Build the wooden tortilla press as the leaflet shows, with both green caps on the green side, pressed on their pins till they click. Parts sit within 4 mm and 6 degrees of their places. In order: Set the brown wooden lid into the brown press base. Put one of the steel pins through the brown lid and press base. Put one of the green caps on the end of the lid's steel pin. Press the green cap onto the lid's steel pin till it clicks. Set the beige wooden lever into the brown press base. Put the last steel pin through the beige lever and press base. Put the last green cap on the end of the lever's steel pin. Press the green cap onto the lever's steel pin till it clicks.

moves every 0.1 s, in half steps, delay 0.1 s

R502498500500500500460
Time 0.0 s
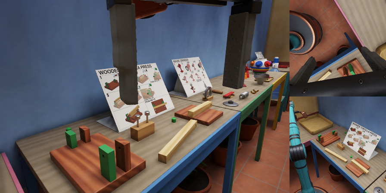C515 R512515293500600500408500460110

R510496517500502500460
R519496546500506500460
R533494584500512500470
R542498613500518500500
R549500632500522500500
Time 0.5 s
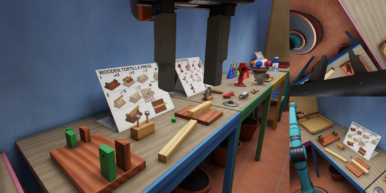C515 R515514302500600500407500464050

R550506640500522500500
R550508642502524500500
R552512642502524500500
R552514642502526500500
R552518642502526500500
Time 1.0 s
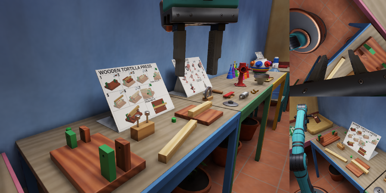C515 R525516332500600499402500481050

R552520642504526500500
R552522640504526500500
R552524640504526500500
R550528640502526500500
R550530642502526500500
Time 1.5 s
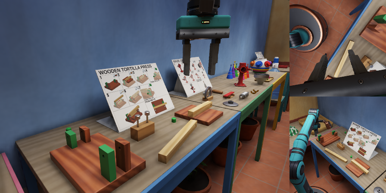C515 R535521359500600499400500498050

R550532640502526500500
R550532640504528500500
R550534640504528498500
R550538640502528498500
R550542640502526498500
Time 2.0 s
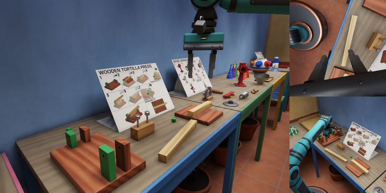C515 R546529393500600499402500520050

R548544638502526500500
R548544636504526498500
R548548636504528498500
R548552636504528498500
R546556634502526500500
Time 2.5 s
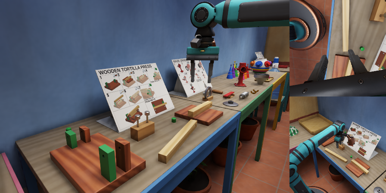C515 R556539422500600499408500539050

R547558632502526500500
R545564631502526498500
R545568629502526498500
R543576625502526498500
R544582621502524498500
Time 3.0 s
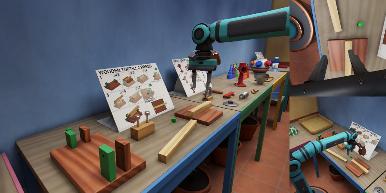C515 R565552450499600499417500556050

R539584609502522498500
R533582592502520498500
R523568567502516500500
R516552544
R510530523502506500500
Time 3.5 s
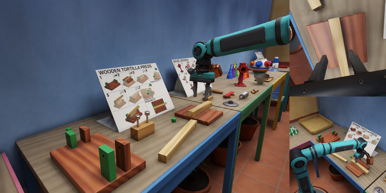C515 R572569470499600499427500568050

hold
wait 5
R500496498
hold
hold
hold
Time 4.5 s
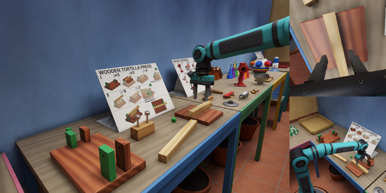C515 R573572472500600500428500569050

R500526498
R500554498
R500576498502498498500
R500576498
R502558496
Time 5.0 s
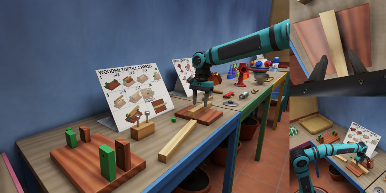C515 R573581472500600500427500569050

R502538498
R502518498
hold
hold
R500498498500500500460
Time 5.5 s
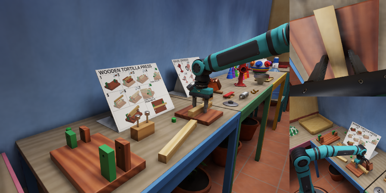C515 R573588472500600501427500569050

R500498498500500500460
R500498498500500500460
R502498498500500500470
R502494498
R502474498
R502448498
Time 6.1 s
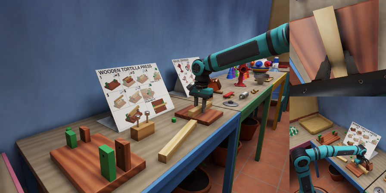C515 R573588472500600500427500569030

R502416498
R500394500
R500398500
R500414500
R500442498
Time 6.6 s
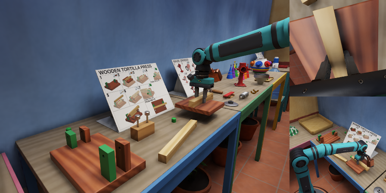C515 R573573472501600500427500569030

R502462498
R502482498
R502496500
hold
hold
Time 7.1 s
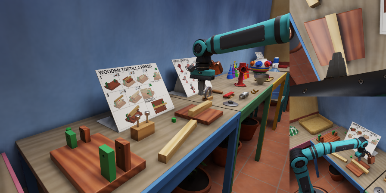C515 R573565472500600501427500569000

hold
hold
R500498498500500500540
R500498498500500500540
R500498498500500500540
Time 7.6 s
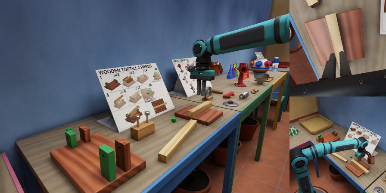C515 R573566472500600500427500569021

hold
hold
hold
R502512498
R500536498
R500562498500502502500
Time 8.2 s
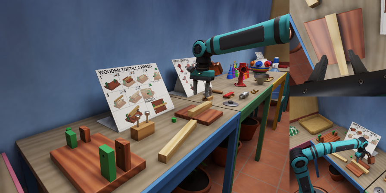C515 R573567472500600500427500569050

R500582500
R500586498
R500580498
R500562498
R502542498
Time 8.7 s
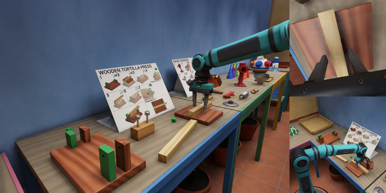C515 R572584472500600500428500569050

R502524498
hold
hold
hold
R500498498500500500460
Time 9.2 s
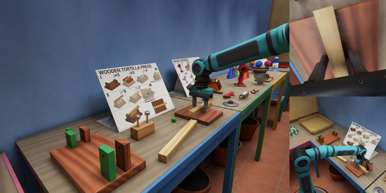C515 R572588472500600500428500569050

R500498498500500500460
R500498498500500500462
hold
R502486498
R502462498
R502432500
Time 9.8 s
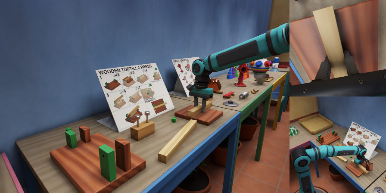C515 R572588472500600500428500569030

R500404500
R500394500
R500404498
R502426498
R502452498
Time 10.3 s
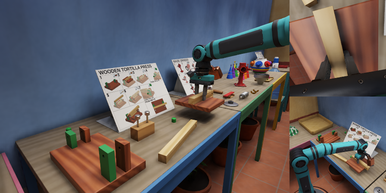C515 R572570472500600500428500569030

R500470500
hold
hold
hold
hold
R478488478500492500500
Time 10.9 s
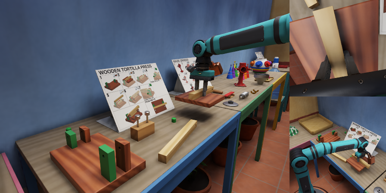C515 R572566472500600500428500569030

R452480455500484502500
R421472429500472502500
R402470413498466502500
R391470404498460502500
R386472400498458504500
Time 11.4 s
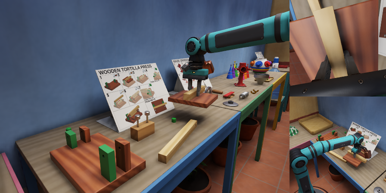C515 R559563461500600500417500556030

R386472400498456504500
R386472400497456506500
R386474402497456506500
R386476400499454506500
R386478400500454504500
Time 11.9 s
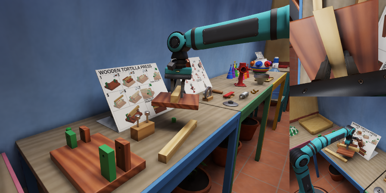C515 R534558440498600498404498527030

R386478400500454504500
R386480400498454504500
R386480400497454506500
R386482400497452506500
R386484400499452506500
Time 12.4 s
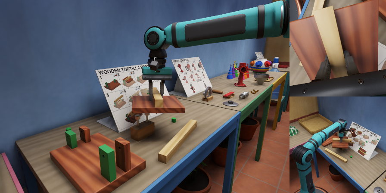C515 R509555418496600496400496492030

R386486400499452506500
R386486400499454506500
R386488400499454506500
R386490400499454506500
R386494400499454506500
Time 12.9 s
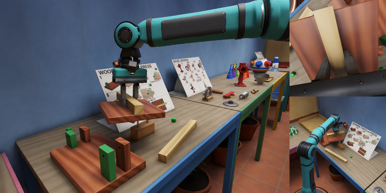C515 R484554397495600495410493457030

R388498400499454506500
R399504409499460506500
R414506423499466506500
R439506445500478504500
R462502464500486504500
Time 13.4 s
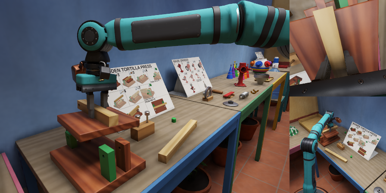C515 R462555378493600493427491432030

R482500482
hold
R500494498
hold
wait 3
R504490500
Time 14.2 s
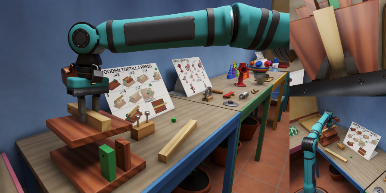C515 R458557375492599493430490429030

hold
hold
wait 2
R504508498
R504522498498498500500
R509540495
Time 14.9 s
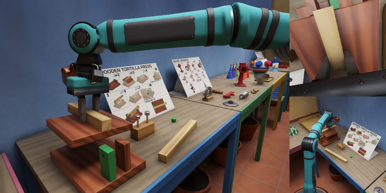C515 R458557375492599493430490429030

R509548493
R511550493500500500500
R507546495
R504540498
R502532500
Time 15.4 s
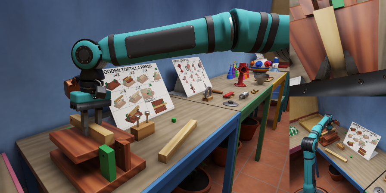C515 R459567374493599492431489429030

R504518502
R506508505502500498500
R506502505507500495500
R504502502513500489500
R502514500513500487500
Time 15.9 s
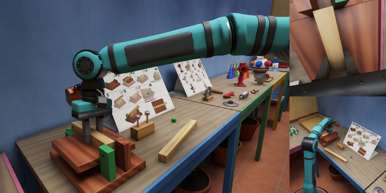C515 R460574375494600493431491429030

R500526498
R502528496505500494500
R502524498
R502512498
R502502498
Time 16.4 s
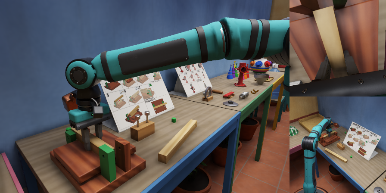C515 R459580375500600500430500428030

hold
hold
hold
R502498500500500500520
hold
hold
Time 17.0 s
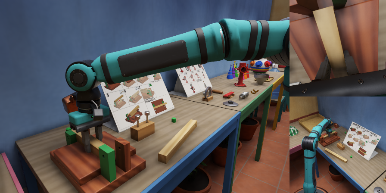C515 R459581374500600500430500428036

hold
R502490498
R502472498
R504456498
R504448498498502502500
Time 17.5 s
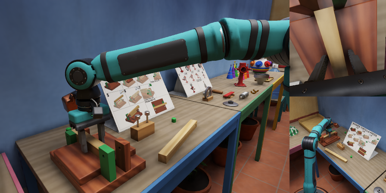C515 R459579374500600500430500428050

R506448503496508504500
R507450507491518507500
R518448518483532510490
R534442536470550513500
R552440558458566516500
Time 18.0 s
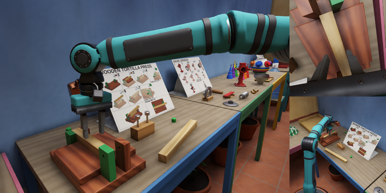C515 R460569376497600495424494435042

R567444575446582514500
R577452587436588511500
R583464595429590505500
R584476597426586498500
R586486599420580492500
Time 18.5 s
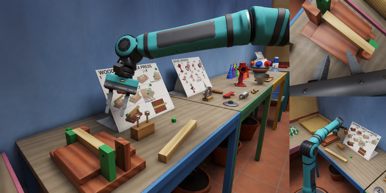C515 R474559391476590464404472495040

R581498593423570488500
R570506580431556487500
R552514560447540488500
R534514538467524491500
R520510520483512494500
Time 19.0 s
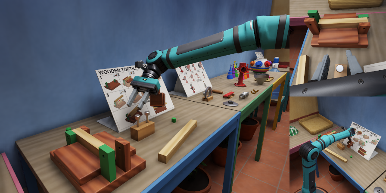C515 R490559411456564437416495554040

R511504507492506497500
hold
R504500498500500500500
R502498500
hold
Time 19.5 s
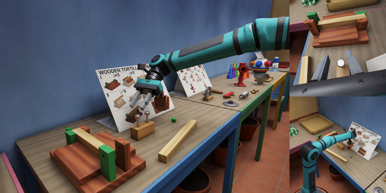C515 R492561413454561436419500558040

R502500500
R502516498
R500532498
R500542498
R500542498
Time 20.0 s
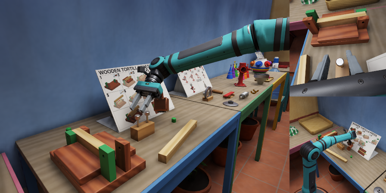C515 R492563413454561436418500558040

R502530498
R502520498
hold
hold
hold
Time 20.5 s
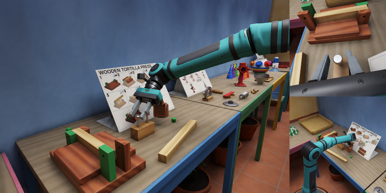C515 R491570413455561436418500558040

R502498500502500500460
hold
hold
hold
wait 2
R504486498
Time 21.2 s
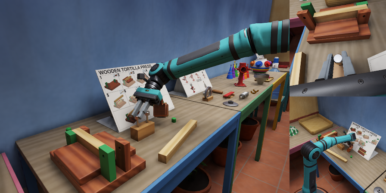C515 R491570413455562436418500558021

R504468498
R504450498
R502442498
R502440498
R502442498
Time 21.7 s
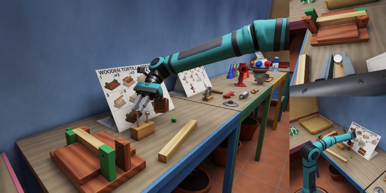C515 R492564413455562436418500558021

R502450500
R502462500
R502474498
R502486498
hold
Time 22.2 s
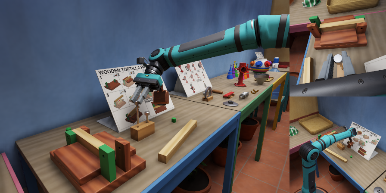C515 R491555413455562436418500558021

hold
hold
R491492491512488515500
R480490482527474531500
R477492473543458549500
R485498470554450558500
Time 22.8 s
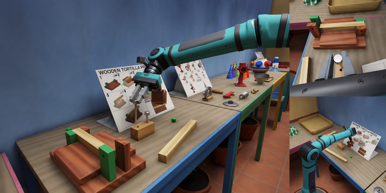C515 R490554412454563437415490552021

R493508473560446563500
R496514477564444563500
R498522484566442561500
R497528490566440559500
R496530496566438557500
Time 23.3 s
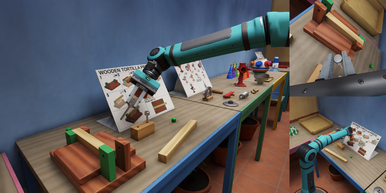C515 R487556407449567446420440500021

R494532501567438555500
R489534507569438553500
R487534513569438551500
R482534516571438550500
R478532522571436548500
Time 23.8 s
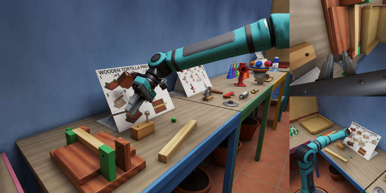C515 R485564407444570455464431437021

R473532525574436546500
R469530529574436542500
R465524530574436540500
R461520530574436538500
R454520531574434538500
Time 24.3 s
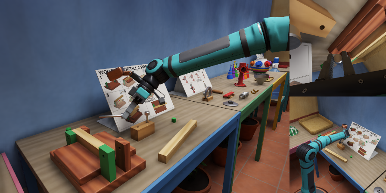C515 R478571413439572466521474406021

R451518529575434534500
R451518525571440530500
R454520517562450525500
R465520510542466518500
R475520505525480511500
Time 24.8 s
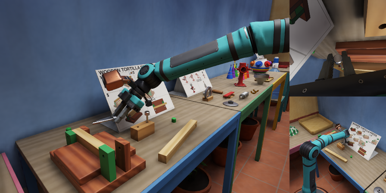C515 R468576419435572476561531428021

R488512503512490505500
hold
R502498500
hold
hold
hold
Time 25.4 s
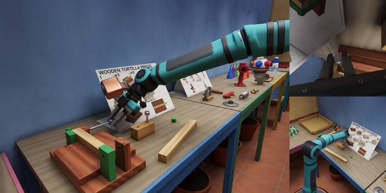C515 R464579420434572478566542438021

R497496492
R491496487
R488496481
R484496480
R480496476
R477496473
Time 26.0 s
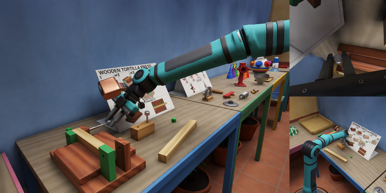C515 R462579417434572478566542438021

R471496467
R466496462
R462496456
R460496456
R462496456
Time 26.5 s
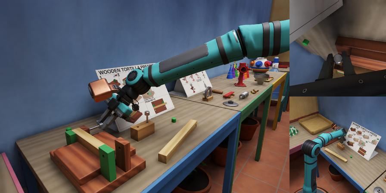C515 R455579410434572478566542438021

R464494460
R473494469
R482496478
R491498487
hold
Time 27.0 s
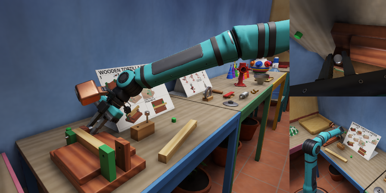C515 R448579403434572478566542438021

hold
R502496498
hold
hold
R502496498500500500514
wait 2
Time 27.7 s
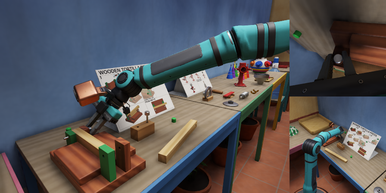C515 R447579402434572478566542438033

hold
R508490499
R516476498
R522462498498506498500
R524454501497514494500
R513452509493530487505
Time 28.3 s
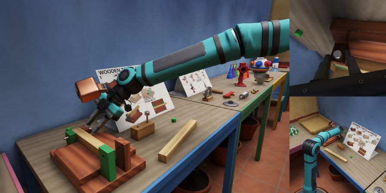C515 R449575402434572479565541436035

R496454520492548481500
R481458530490564477500
R466466537490574477500
R457474542490578481500
R451480543492582485500
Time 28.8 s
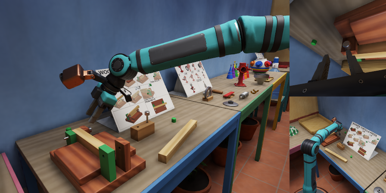C515 R446567407442581499540528412040

R447488545493586489500
R445492545496590496500
R441498546502592502500
R439502546505594509500
R437508548508596515500
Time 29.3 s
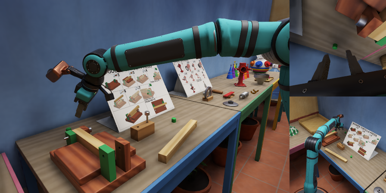C515 R434566417456585529479522405040

R435516547512598523500
R435524547515598530500
R435536545520596538500
R441544542524592543500
R452554533526580543500
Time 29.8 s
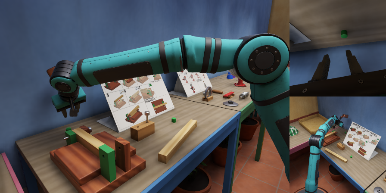C515 R420571427474574562418517445040

R467554523524564539500
R483544512519544528500
R493530505512526519500
hold
hold
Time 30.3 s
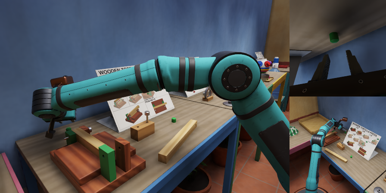C515 R414581431485559579402500482040

hold
hold
R502516498500502500500
R504534500
R504546500
R504542500502500498500
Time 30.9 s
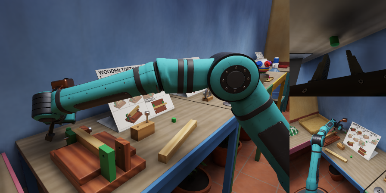C515 R414584431486559580401500483040

R502530498
R502522498
hold
hold
hold
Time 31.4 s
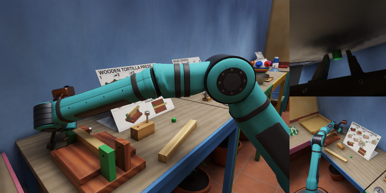C515 R414591431487558580401501483040

R502496498500500500460
hold
hold
hold
R502486500
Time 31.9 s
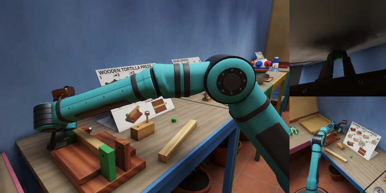C515 R414591431487558580401501483021

R502466500
R502448500
R504440498
R504450498
R502462498
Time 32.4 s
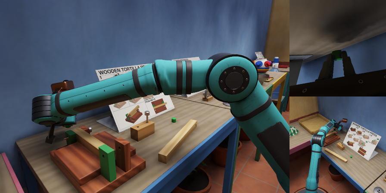C515 R414584431487558580401501483021

R502474498
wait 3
R502496500
hold
R502494496500498498500
R506486477502488480500
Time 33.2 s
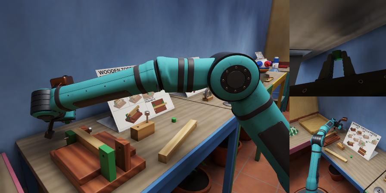C515 R414580431487558580401501483021

R511474453504476460500
R518466427504462438500
R521462416506452424500
R522464408505446416500
R522468408505444412500
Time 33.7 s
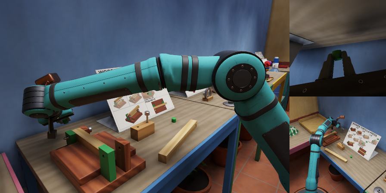C515 R416576421490560579412532465021

R522474408503444412500
R524478408501444412500
R524482406499442413500
R526488408499442413500
R528498408497442413500
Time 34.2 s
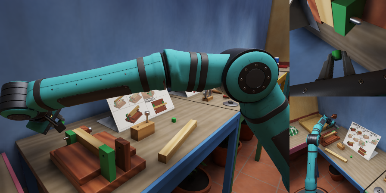C515 R421571402497562578470574440021

R529510411497444415500
R526524424496448423500
R522536440495456433500
R516538463495468451500
R510532481495480469500
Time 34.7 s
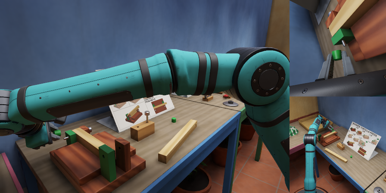C515 R426574384503563577541570441021

R505516492497490486500
R504506496499496494500
hold
hold
R502496500
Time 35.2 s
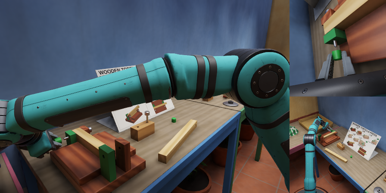C515 R427579381505564576556562445021

hold
R506496505
R513496509
R517496514502500500500
R519496514
R513496511
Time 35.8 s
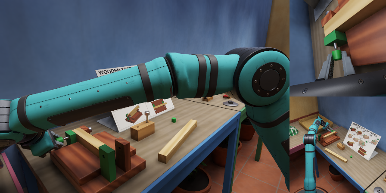C515 R428579383505564577556562445021

R509498509
hold
R504500500
hold
R504498498
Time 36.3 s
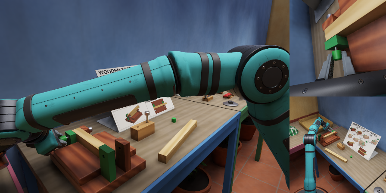C515 R430579385505564577556562445021

R504496500
R504494500
R506494503
R508494505
R509496507
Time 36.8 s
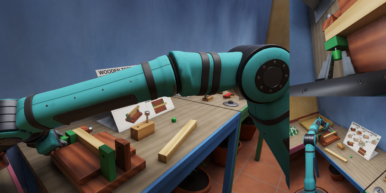C515 R430579385505564577556562445021

hold
hold
hold
hold
R502496498500500500515
R502496498500500500514
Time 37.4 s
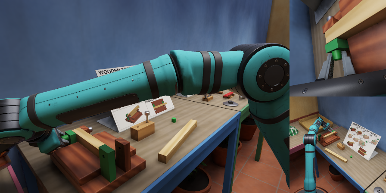C515 R431579386505564577556562445021

hold
hold
R504492496
R505484488
R508476481
R508472477498502502500
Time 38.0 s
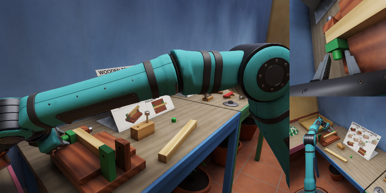C515 R431578385505564577556562445035

R508470479493506509500
R508470485484514520500
R509468489475524532540
R513468495468534539540
R516466504459544544540
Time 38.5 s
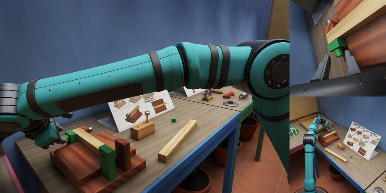C515 R432572381504570571546562437038

R520466516448558551540
R523468527440568552532
R525476535435578549500
R522484539433582541500
R522494540432584533500
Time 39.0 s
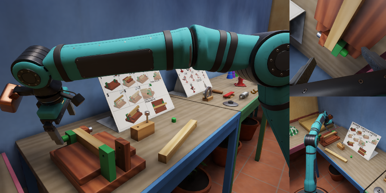C515 R436567384500590544498544410110

R520504538435580525500
R519512532442570516500
R514516524455554509500
R509514513469536505500
R506508505482520502500
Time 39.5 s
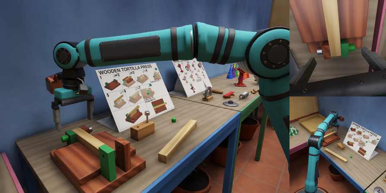C515 R440568393492600497438493422110

R504502500492510501500
hold
hold
hold
R502512498
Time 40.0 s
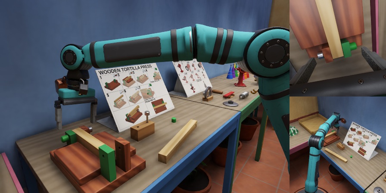C515 R440570394490599490431486429110

R502524498
R502530498
R500524498
R498514496502500500500
R497508494504500496500
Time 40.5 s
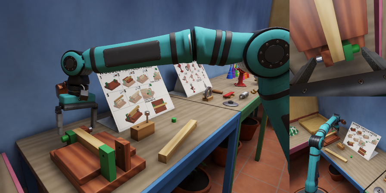C515 R440575394490599490431486429110

R499508494509500493500
R498508496513500489500
R500512496513500487500
R502512498513500487500
R502508498509500491500
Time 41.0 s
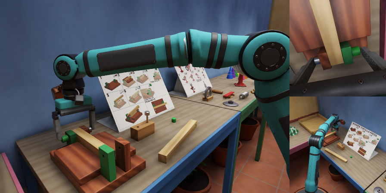C515 R439577393497600497430496429110

R504502500503500494460
R502498500500498498460
R502498498498500498460
R502498498498500498460
R502498498498500498460
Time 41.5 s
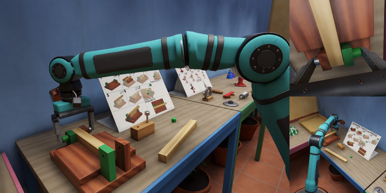C515 R439578393501600499430500428107

hold
hold
hold
R502498500500500500514
hold
R502496500
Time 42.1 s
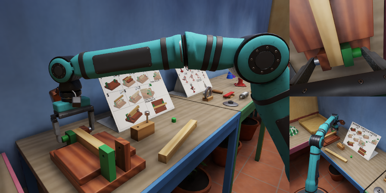C515 R439578393501600499430500428110

R504484498
R504472498502498502500
R502464496502492502500
R498466496502482502500
R493470491502458502500
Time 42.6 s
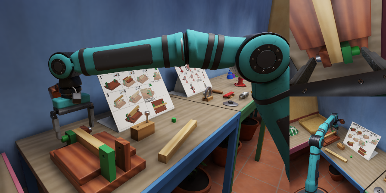C515 R439574393501600499432500427110

R489472487500434502460
R486474480500414500460
R484478478500406500460
R480482476500402500460
R482484478500400502469
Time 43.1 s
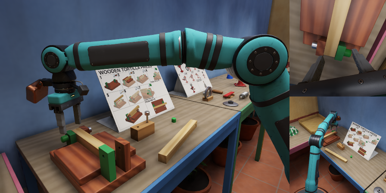C515 R436570389501600500480500402057

R482492478500400502500
R482500480500400502500
R484512480500404500500
R488522485500410500500
R493532489500432500500
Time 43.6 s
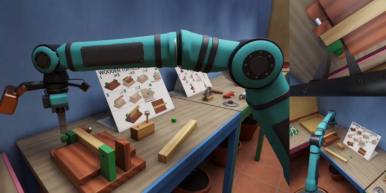C515 R432570385500600500552500414036

R499542494500458500491
R500542496500480500500
R502534498
R502518498
hold
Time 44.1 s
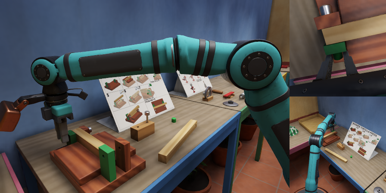C515 R431579384500600501572500431027

hold
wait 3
R502496500500500500497
R502498500500500500496
hold
R502498498500500500497
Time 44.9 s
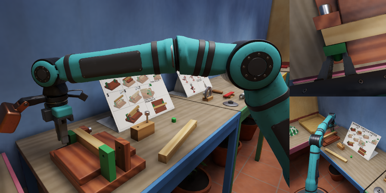C515 R431579384500600500572500431023

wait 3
R502496496
R500496496500500500496
R498496496500500500509
R498496496
R498496496500500502509
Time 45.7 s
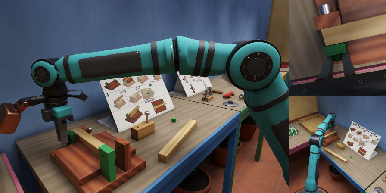C515 R431579384500600501572500431021

R500496496500500502509
R500496496500500502509
hold
hold
hold
hold
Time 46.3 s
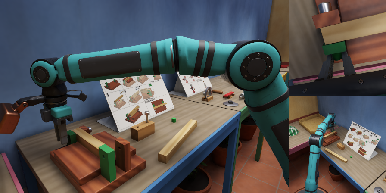C515 R430579384500600501572500431022

R502496498498500500514
R502496498500500500512
R502498500
hold
R502486500
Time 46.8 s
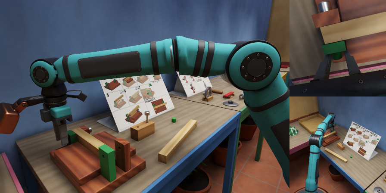C515 R430579383500600500572500431034

R504462500
R514446501
R534444506
R561456512500496500516
R590468520
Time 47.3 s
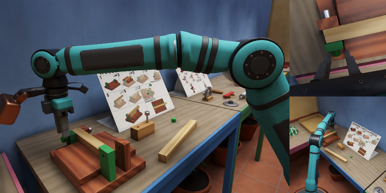C515 R433572384500600501572500431034

R616480524500494500500
R636486528500492500500
R649490534500492500500
R653494534500492500500
R655498534500492500500
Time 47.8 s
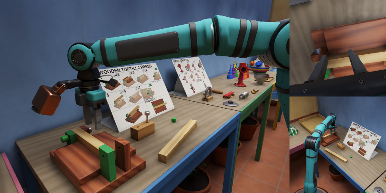C515 R459568390500600500576501435050

R655504534500492500500
R655506534500492498500
R655508534500492498500
R653510532500492498500
R653514534500492500500
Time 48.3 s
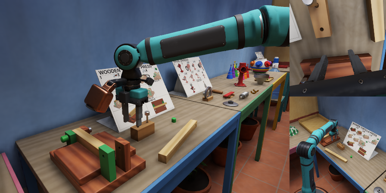C515 R492570398500600500580500440050

R653516534500492500500
R653522534500492500500
R644526531500492498500
R628530527500494498500
R600528523500496498500
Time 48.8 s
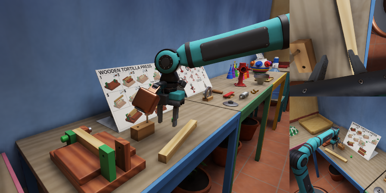C515 R521574405499600500583501444050

R569524515
R541516508
hold
hold
R502498498502498500500
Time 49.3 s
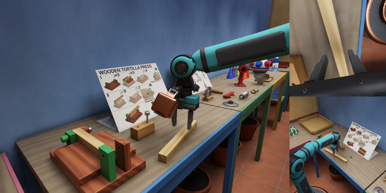C515 R536579408500600500584500446050

hold
hold
R502522500500500500500
R500546500
R500562498
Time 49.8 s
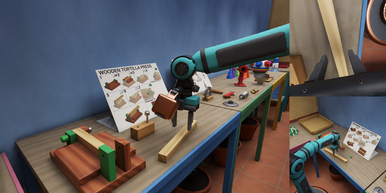C515 R536581408500600500584500446050

R500562498
R502546496500500500500
R502532498
hold
hold
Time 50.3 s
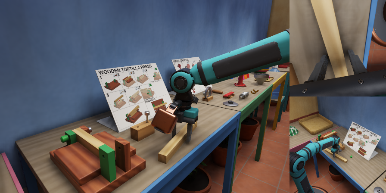C515 R536593408500600500584500446050

hold
R502498498500500500460
R502498498500500500460
R502498498500500500460
R502498500500500500470
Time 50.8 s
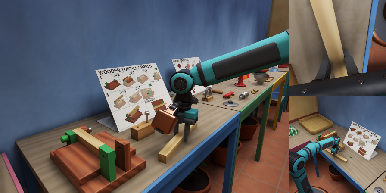C515 R536593408500600500584500446030

R502494500
R502474500
R502450498
R502432498
R502430498
R502444500
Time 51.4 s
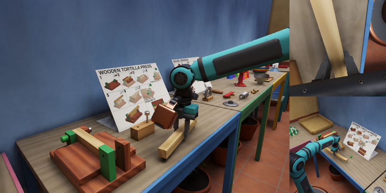C515 R536587408500600500584500446030

R502460500
R502478500
hold
hold
hold
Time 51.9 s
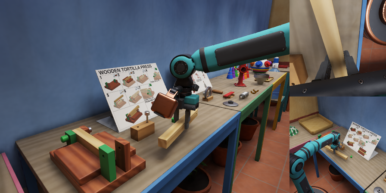C515 R536579408500600500584500446030

R473480487500516500500
R440464476498534502500
R403448462498558502500
R382442454496572504500
R369442448496582504500
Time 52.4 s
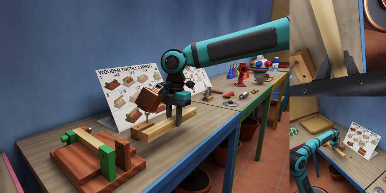C515 R525574404500600499570499428030

R363444445494586503500
R359448443494590503500
R357454443494592503500
R357458443494594503500
R357464443492596501500
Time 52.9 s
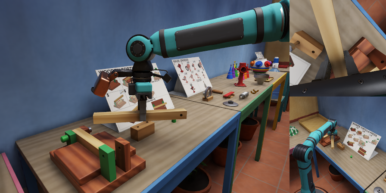C515 R495563392497600496510496401030

R355470443492596501500
R357478443490592499500
R371490448492582499500
R390500456492570499500
R423506468496548502500
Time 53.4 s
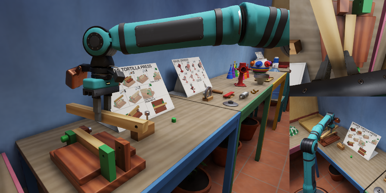C515 R464559381494600493445491417030

R452508481496530502500
R479504490
R492498495500506500500
R500496498
hold
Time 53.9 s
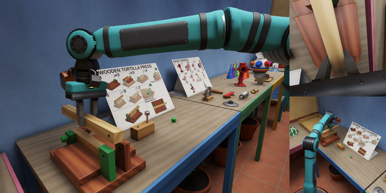C515 R455560377493599492431490429030

hold
R502506500
R502514500498500502500
R502518500
R504512500
R506506503
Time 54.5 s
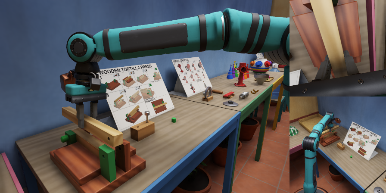C515 R455563378493599492431489429030

R508504505502500498500
R506504503507500493500
R504506500513500489500
R502512498513500487500
R502520498509500491500
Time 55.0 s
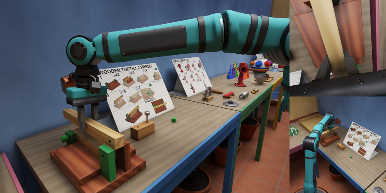C515 R456565378496600495430493429030

R502526498505500494500
R502530498
R502526498
R502518498
R502508500
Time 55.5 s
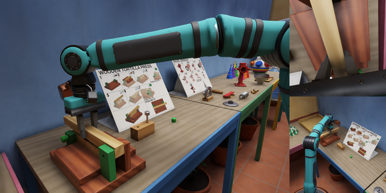C515 R456571378500600499430500428030

hold
hold
hold
hold
R502498498500500500520
hold
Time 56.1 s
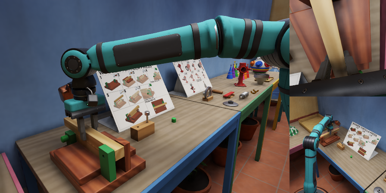C515 R456572378500600500430500428034

hold
hold
R502484498
R502462500
R508442503502492500500
R513432509508476503500
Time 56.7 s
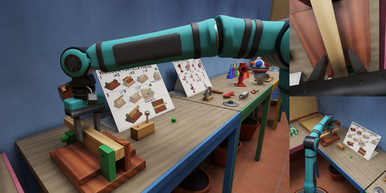C515 R456571378500600499430500428050

R526438523518452502500
R540448538526430501500
R555462554533414495490
R562472563537406492500
R567478567540404486500
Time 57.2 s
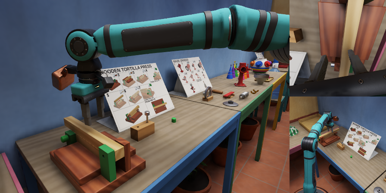C515 R461559384498599512461510408050

R567482567540404480500
R569486568541404474500
R567490567541406470500
R569492568544408466500
R569494570544412460500
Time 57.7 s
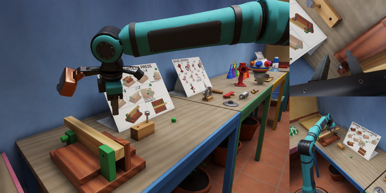C515 R475556399494592538533538414040

R569498570545414454500
R569500570545416450500
R569504568546420446500
R571506568546424442500
R568510565544432442500
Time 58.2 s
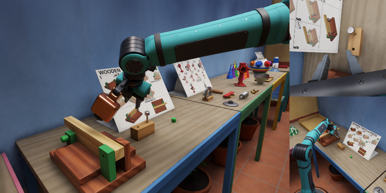C515 R490556414489578562588537469040

R560516559540442446500
R546516545533456457500
R531514529523472470500
R520510516512484483500
R511506507505494492500
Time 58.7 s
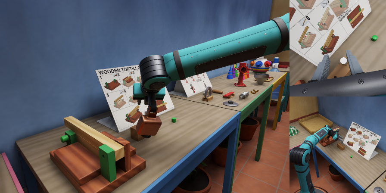C515 R501560426486563576599504514040

R506500503
hold
hold
R502514498
R504532498502502500500
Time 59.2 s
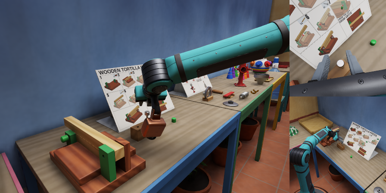C515 R502561427486562577599500517040

R504542498
R504540498
R502530498
R502520498
R502510500
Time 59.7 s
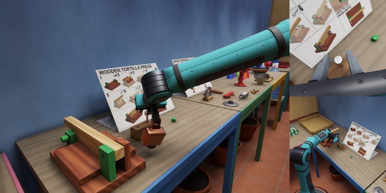C515 R502569427487561578599500516040

hold
hold
R502498498500500500460
hold
hold
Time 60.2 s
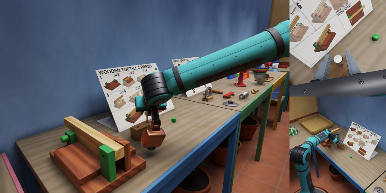C515 R502570427487561578599500516023

hold
R502494498
R502478498
R504458498
R504444500
R504438500
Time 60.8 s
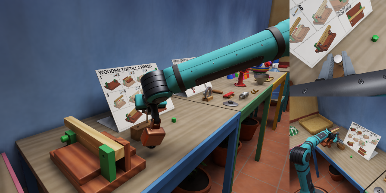C515 R502567427487561578599500516021

R502440500
R502446498
R502456498
R502468498
R502480500
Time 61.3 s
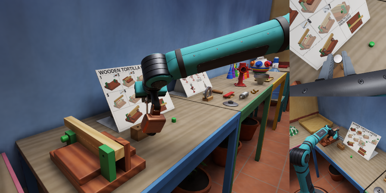C515 R502556427487561578599500516021

hold
hold
hold
R506494481483504510500
R508490463465510523500
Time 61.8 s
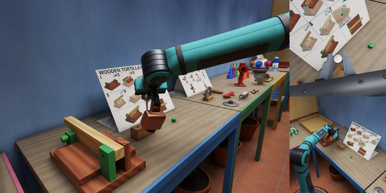C515 R502554427487561578599500516021

R512490443444516532500
R511496435432520539500
R511504429424524538500
R510510427420528538500
R510518425418530534500
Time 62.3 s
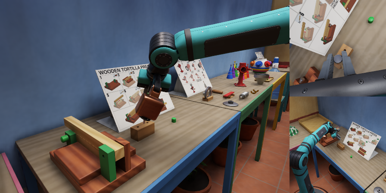C515 R504554418480580556598522503021

R508524422416532529500
R507530416415532525500
R505534412415532521500
R506540408414532515500
R504544406414532511500
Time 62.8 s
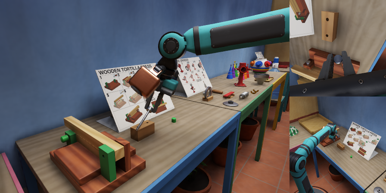C515 R505560399466594503585532459021

R503548412421528508500
R502546422431524505500
R502538442449516503500
R502528462466510500500
R502516480
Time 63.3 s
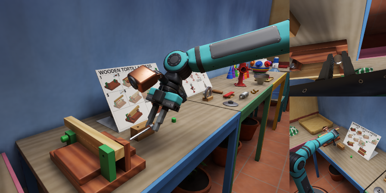C515 R505569382458582462573506432021

hold
hold
hold
R497498494498500500500
R489498487
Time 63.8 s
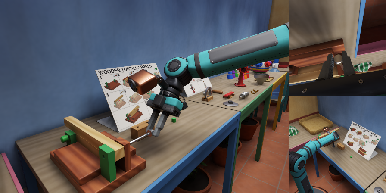C515 R505572379457579456572500430021

R486498482
R484498480
R480496476
R477496471
R471496467
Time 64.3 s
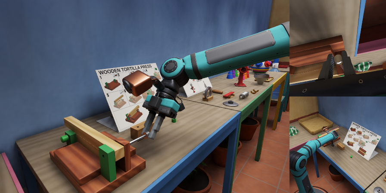C515 R501572376457579456572500430021

R468496462
R462496458
R458498455
R460498456
R464496458
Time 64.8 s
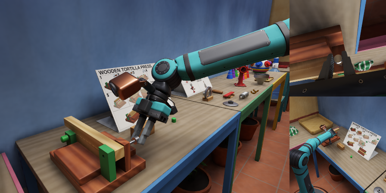C515 R493572367458579456572499430021

R471496467
R480496476
R491496487
hold
hold
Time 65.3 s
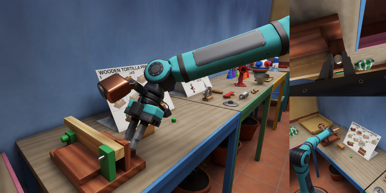C515 R488572362458579456572500430021

R500498496498500502514
hold
hold
R502498498500500500500
R504492500
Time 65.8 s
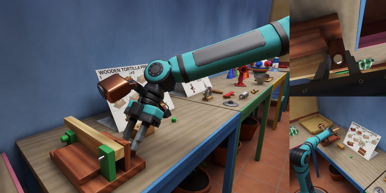C515 R488572362457579455572499430035

R511470511
R523448531500500502505
R541446567498504504500
R558460601495506506500
R566480621495506506500
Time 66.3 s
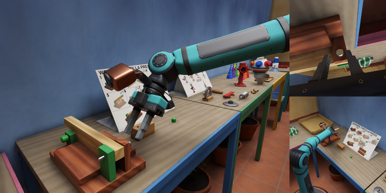C515 R492565369456578455571500429040

R569492630495506508500
R569504630495506508500
R569510632495508506500
R569514632495508506500
R569516632495508506500
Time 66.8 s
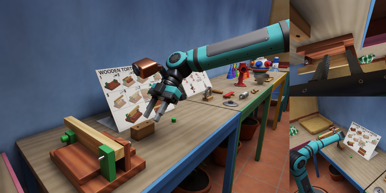C515 R506564396450573454567500426040

R569520632495506506500
R569524632495506506500
R569528632495506506500
R567532630495508506500
R567536628495506506500
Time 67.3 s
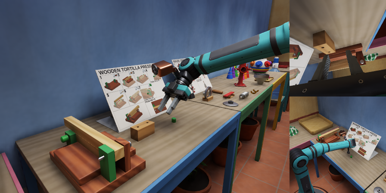C515 R521569425444568454564500423040

R564542623495506506500
R557546611498506504500
R547548591498504504500
R534540564
R520530540498502500500
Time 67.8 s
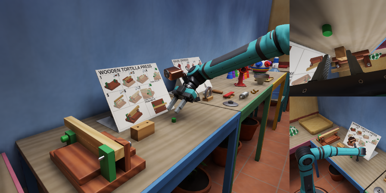C515 R533579449439564454560500420040

R510516519500502500500
hold
hold
R502498498
hold
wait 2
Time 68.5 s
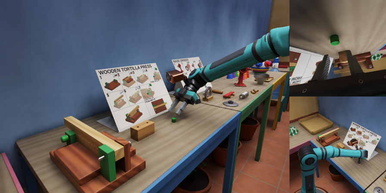C515 R534582453439564454560500420040

hold
R500498498
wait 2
R500516498
R500534498
R500544498
R500542498
R500530498
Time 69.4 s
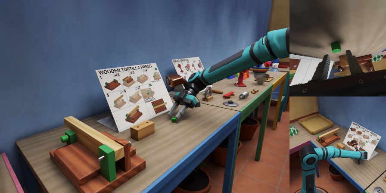C515 R534587452439564454560500420040

R500520498
hold
hold
R502500498
R502498498500500500460
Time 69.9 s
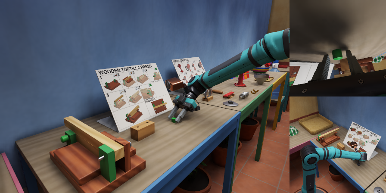C515 R534591452439564454560500420040

hold
hold
hold
R500488498
R500468498
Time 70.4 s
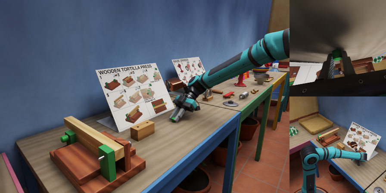C515 R534591452439564454560500420021

R500450498
R502442498
R502450500
R502462500
R502476500
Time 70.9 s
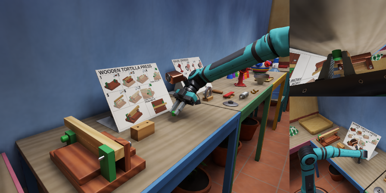C515 R534582452439564454560500420021

hold
hold
R500498498
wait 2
R487488472507500495500
R470478445513498487500
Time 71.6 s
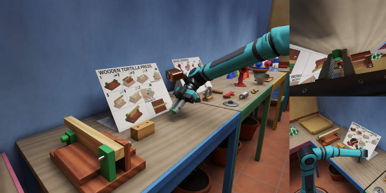C515 R534580452439564454560500420021

R451464412520498480500
R439456395525498474500
R434452384527498473500
R430450382529498471500
R430450382529498471500
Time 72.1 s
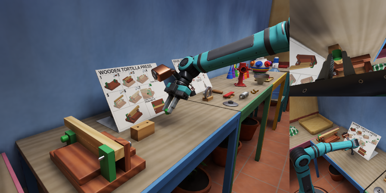C515 R522573433452581465561502421021

R430450382529498471500
R432452382531498471500
R432452380531496469500
R432454380530496467500
R430456380530496467500
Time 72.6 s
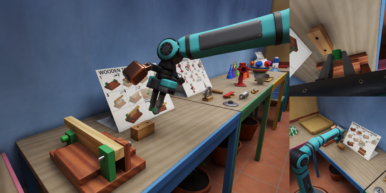C515 R509564410471594483563506423021

R430462380530496467500
R430462378530496467500
R430466378530496465500
R430470378530498463500
R430476378532498463500
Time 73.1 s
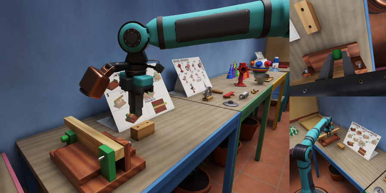C515 R491555382499600508567506426021

R430484376532498463500
R430494376530496463500
R432506376530496461500
R436530383530496461500
R441554393530498463500
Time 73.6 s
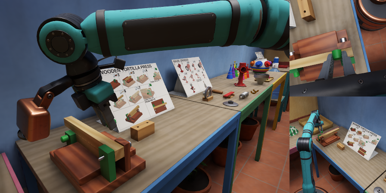C515 R476554355526591531570504429021

R454576419526498466500
R472584445521500472500
R487572472514500479500
R497550488507500489500
R500526496503500494500
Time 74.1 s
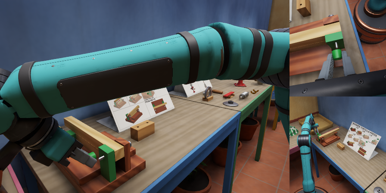C515 R468569341544577546572500430021

hold
hold
hold
hold
R511498507
R518498516
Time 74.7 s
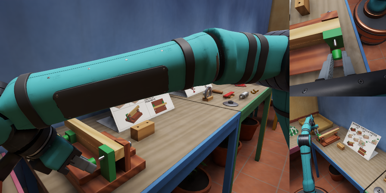C515 R468572341545576546572500430021

R522496518500500502500
R518496516
R511498509
hold
R504500502
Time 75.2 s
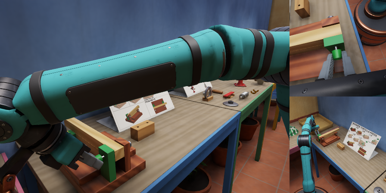C515 R471572344545577546572500430021

R504500500
R506498499
hold
R506496499
R504496502
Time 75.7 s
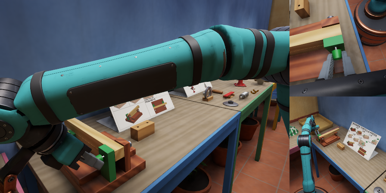C515 R471572344545577546572500430021

R506496505
R509496507
hold
hold
hold
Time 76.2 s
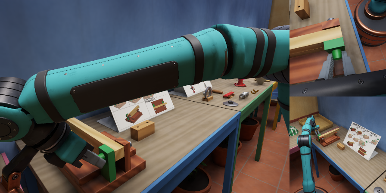C515 R472572345545577546572500430021

hold
R502496500500500500514
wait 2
R502498498
R499484494498496500500
R493460489490490499500
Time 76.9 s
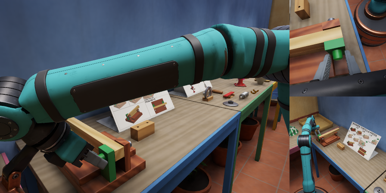C515 R472571345545577546572500430035

R493440489474472499540
R500436496452448499540
R509442507436426499540
R518454516431414503540
R524466523435408507523
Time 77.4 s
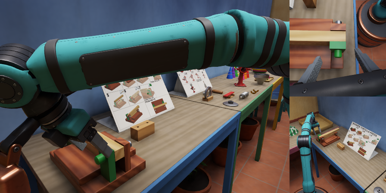C515 R471562344535586537587485453087

R529478527438404514500
R533488530444402518500
R533500532449400525500
R529508529457404530500
R526516523467414531500
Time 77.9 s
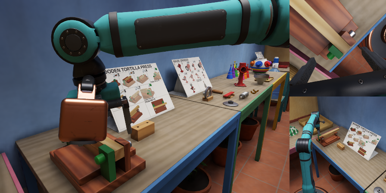C515 R477558350509599509595489530110

R520518516477434526500
R513516509486456519500
R506510505493474511500
R504504500
hold
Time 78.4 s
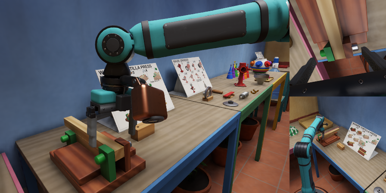C515 R480561354491599491570512570110

R504498498500500502500
hold
R502496500
R502498500
R502512500498500500500
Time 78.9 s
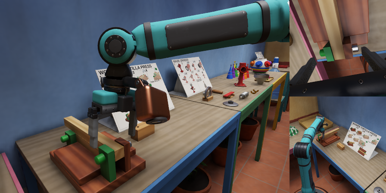C515 R480562354490599490569514571110

R502526498
R502530498
R500524498
R498514496502500498500
R496508496504500496500
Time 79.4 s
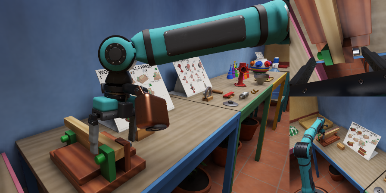C515 R480566354490599490569514571110

R499508494509500493500
R500510496511502489500
R500512496513502487500
R502512498513500487500
hold
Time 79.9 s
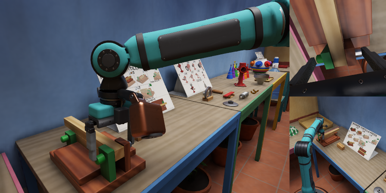C515 R480569353495600495570507571110

R502502500506500497460
R502498500504500500460
R502498498502500502460
R502498498502500502460
R502498498502500502460
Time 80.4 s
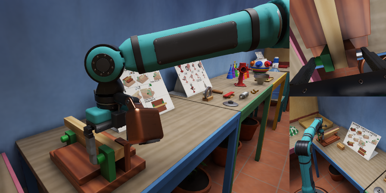C515 R479571353499600501570500572107

hold
hold
hold
R502498498500500500514
hold
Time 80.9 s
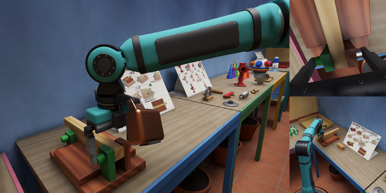C515 R479571353498600501570500572107

R502496498
R504486498
R504474498500502498500
R502466496498508498500
R499468494498518498500
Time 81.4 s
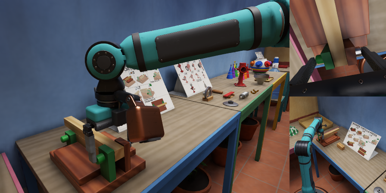C515 R480568353499600501570500571110

R495470491498542498500
R490472485500566500460
R486474482500586500460
R482478478500594502460
R482482480500598502460
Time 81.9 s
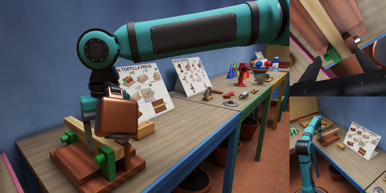C515 R477563351500600501593499537070

R482488478500600502474
R482494478500600500500
R482502478500600500500
R484510480500596502500
R488520483500590502500
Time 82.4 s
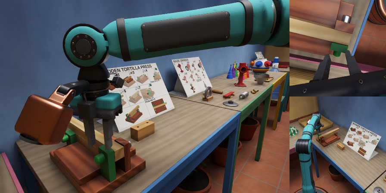C515 R473562346501600501593499463036

R493532489500568502500
R497544494500542502491
R500542498500520502500
R502534498
R502518498
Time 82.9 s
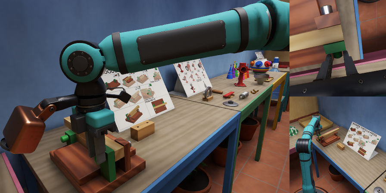C515 R471569344500600500572500430027

R502508498
hold
hold
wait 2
R502498500500500500497
R502498500500500500496
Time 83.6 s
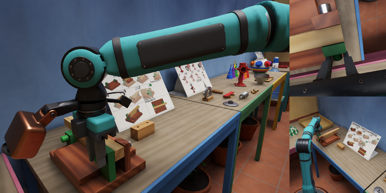C515 R471572344500600500571500430027

hold
R502496498500500500497
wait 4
R500498498500500500496
R500498496500500500509
R498498496
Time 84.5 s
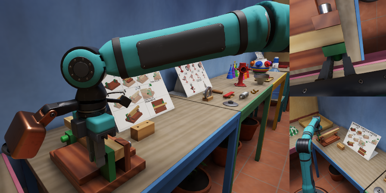C515 R471572344500600500571500430021

R498496496500500500509
R498496496500500502509
R500496496500500502509
hold
hold
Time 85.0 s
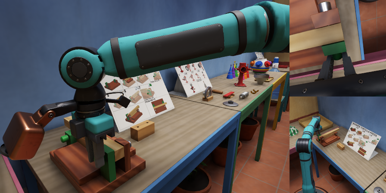C515 R471572344500600500571500430022

hold
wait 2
R502498498500500500514
R502498498500500500513
hold
R502496500
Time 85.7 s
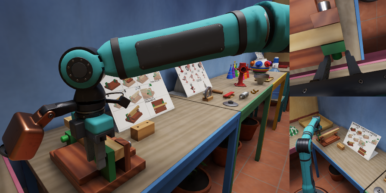C515 R470572344500600500571500430035

R502482500
R502454500
R502420498
R502390498
R504380498
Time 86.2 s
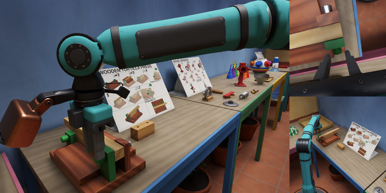C515 R470563344500600500571500430035

R502390498
R502414498
R502442498
R502464500
hold
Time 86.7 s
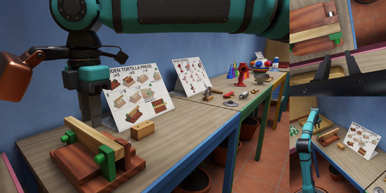C515 R470544344500600500571500430035

hold
R502496498
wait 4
R504496498
hold
hold
R504498500
hold
hold
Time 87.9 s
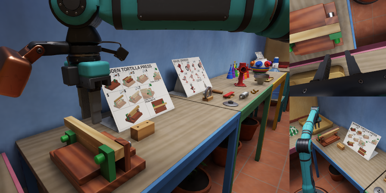C515 R471543344500600500571500430035

hold
hold
hold
hold
hold
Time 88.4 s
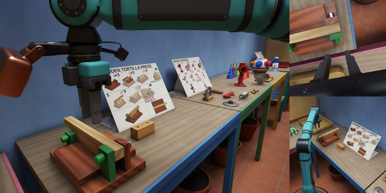C515 R471543344500600500571500430035

hold
hold
hold
hold
hold
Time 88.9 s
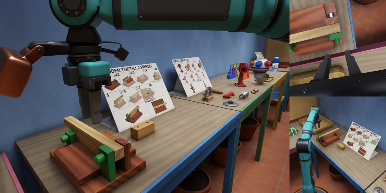C515 R471543344500600500571500430035

done
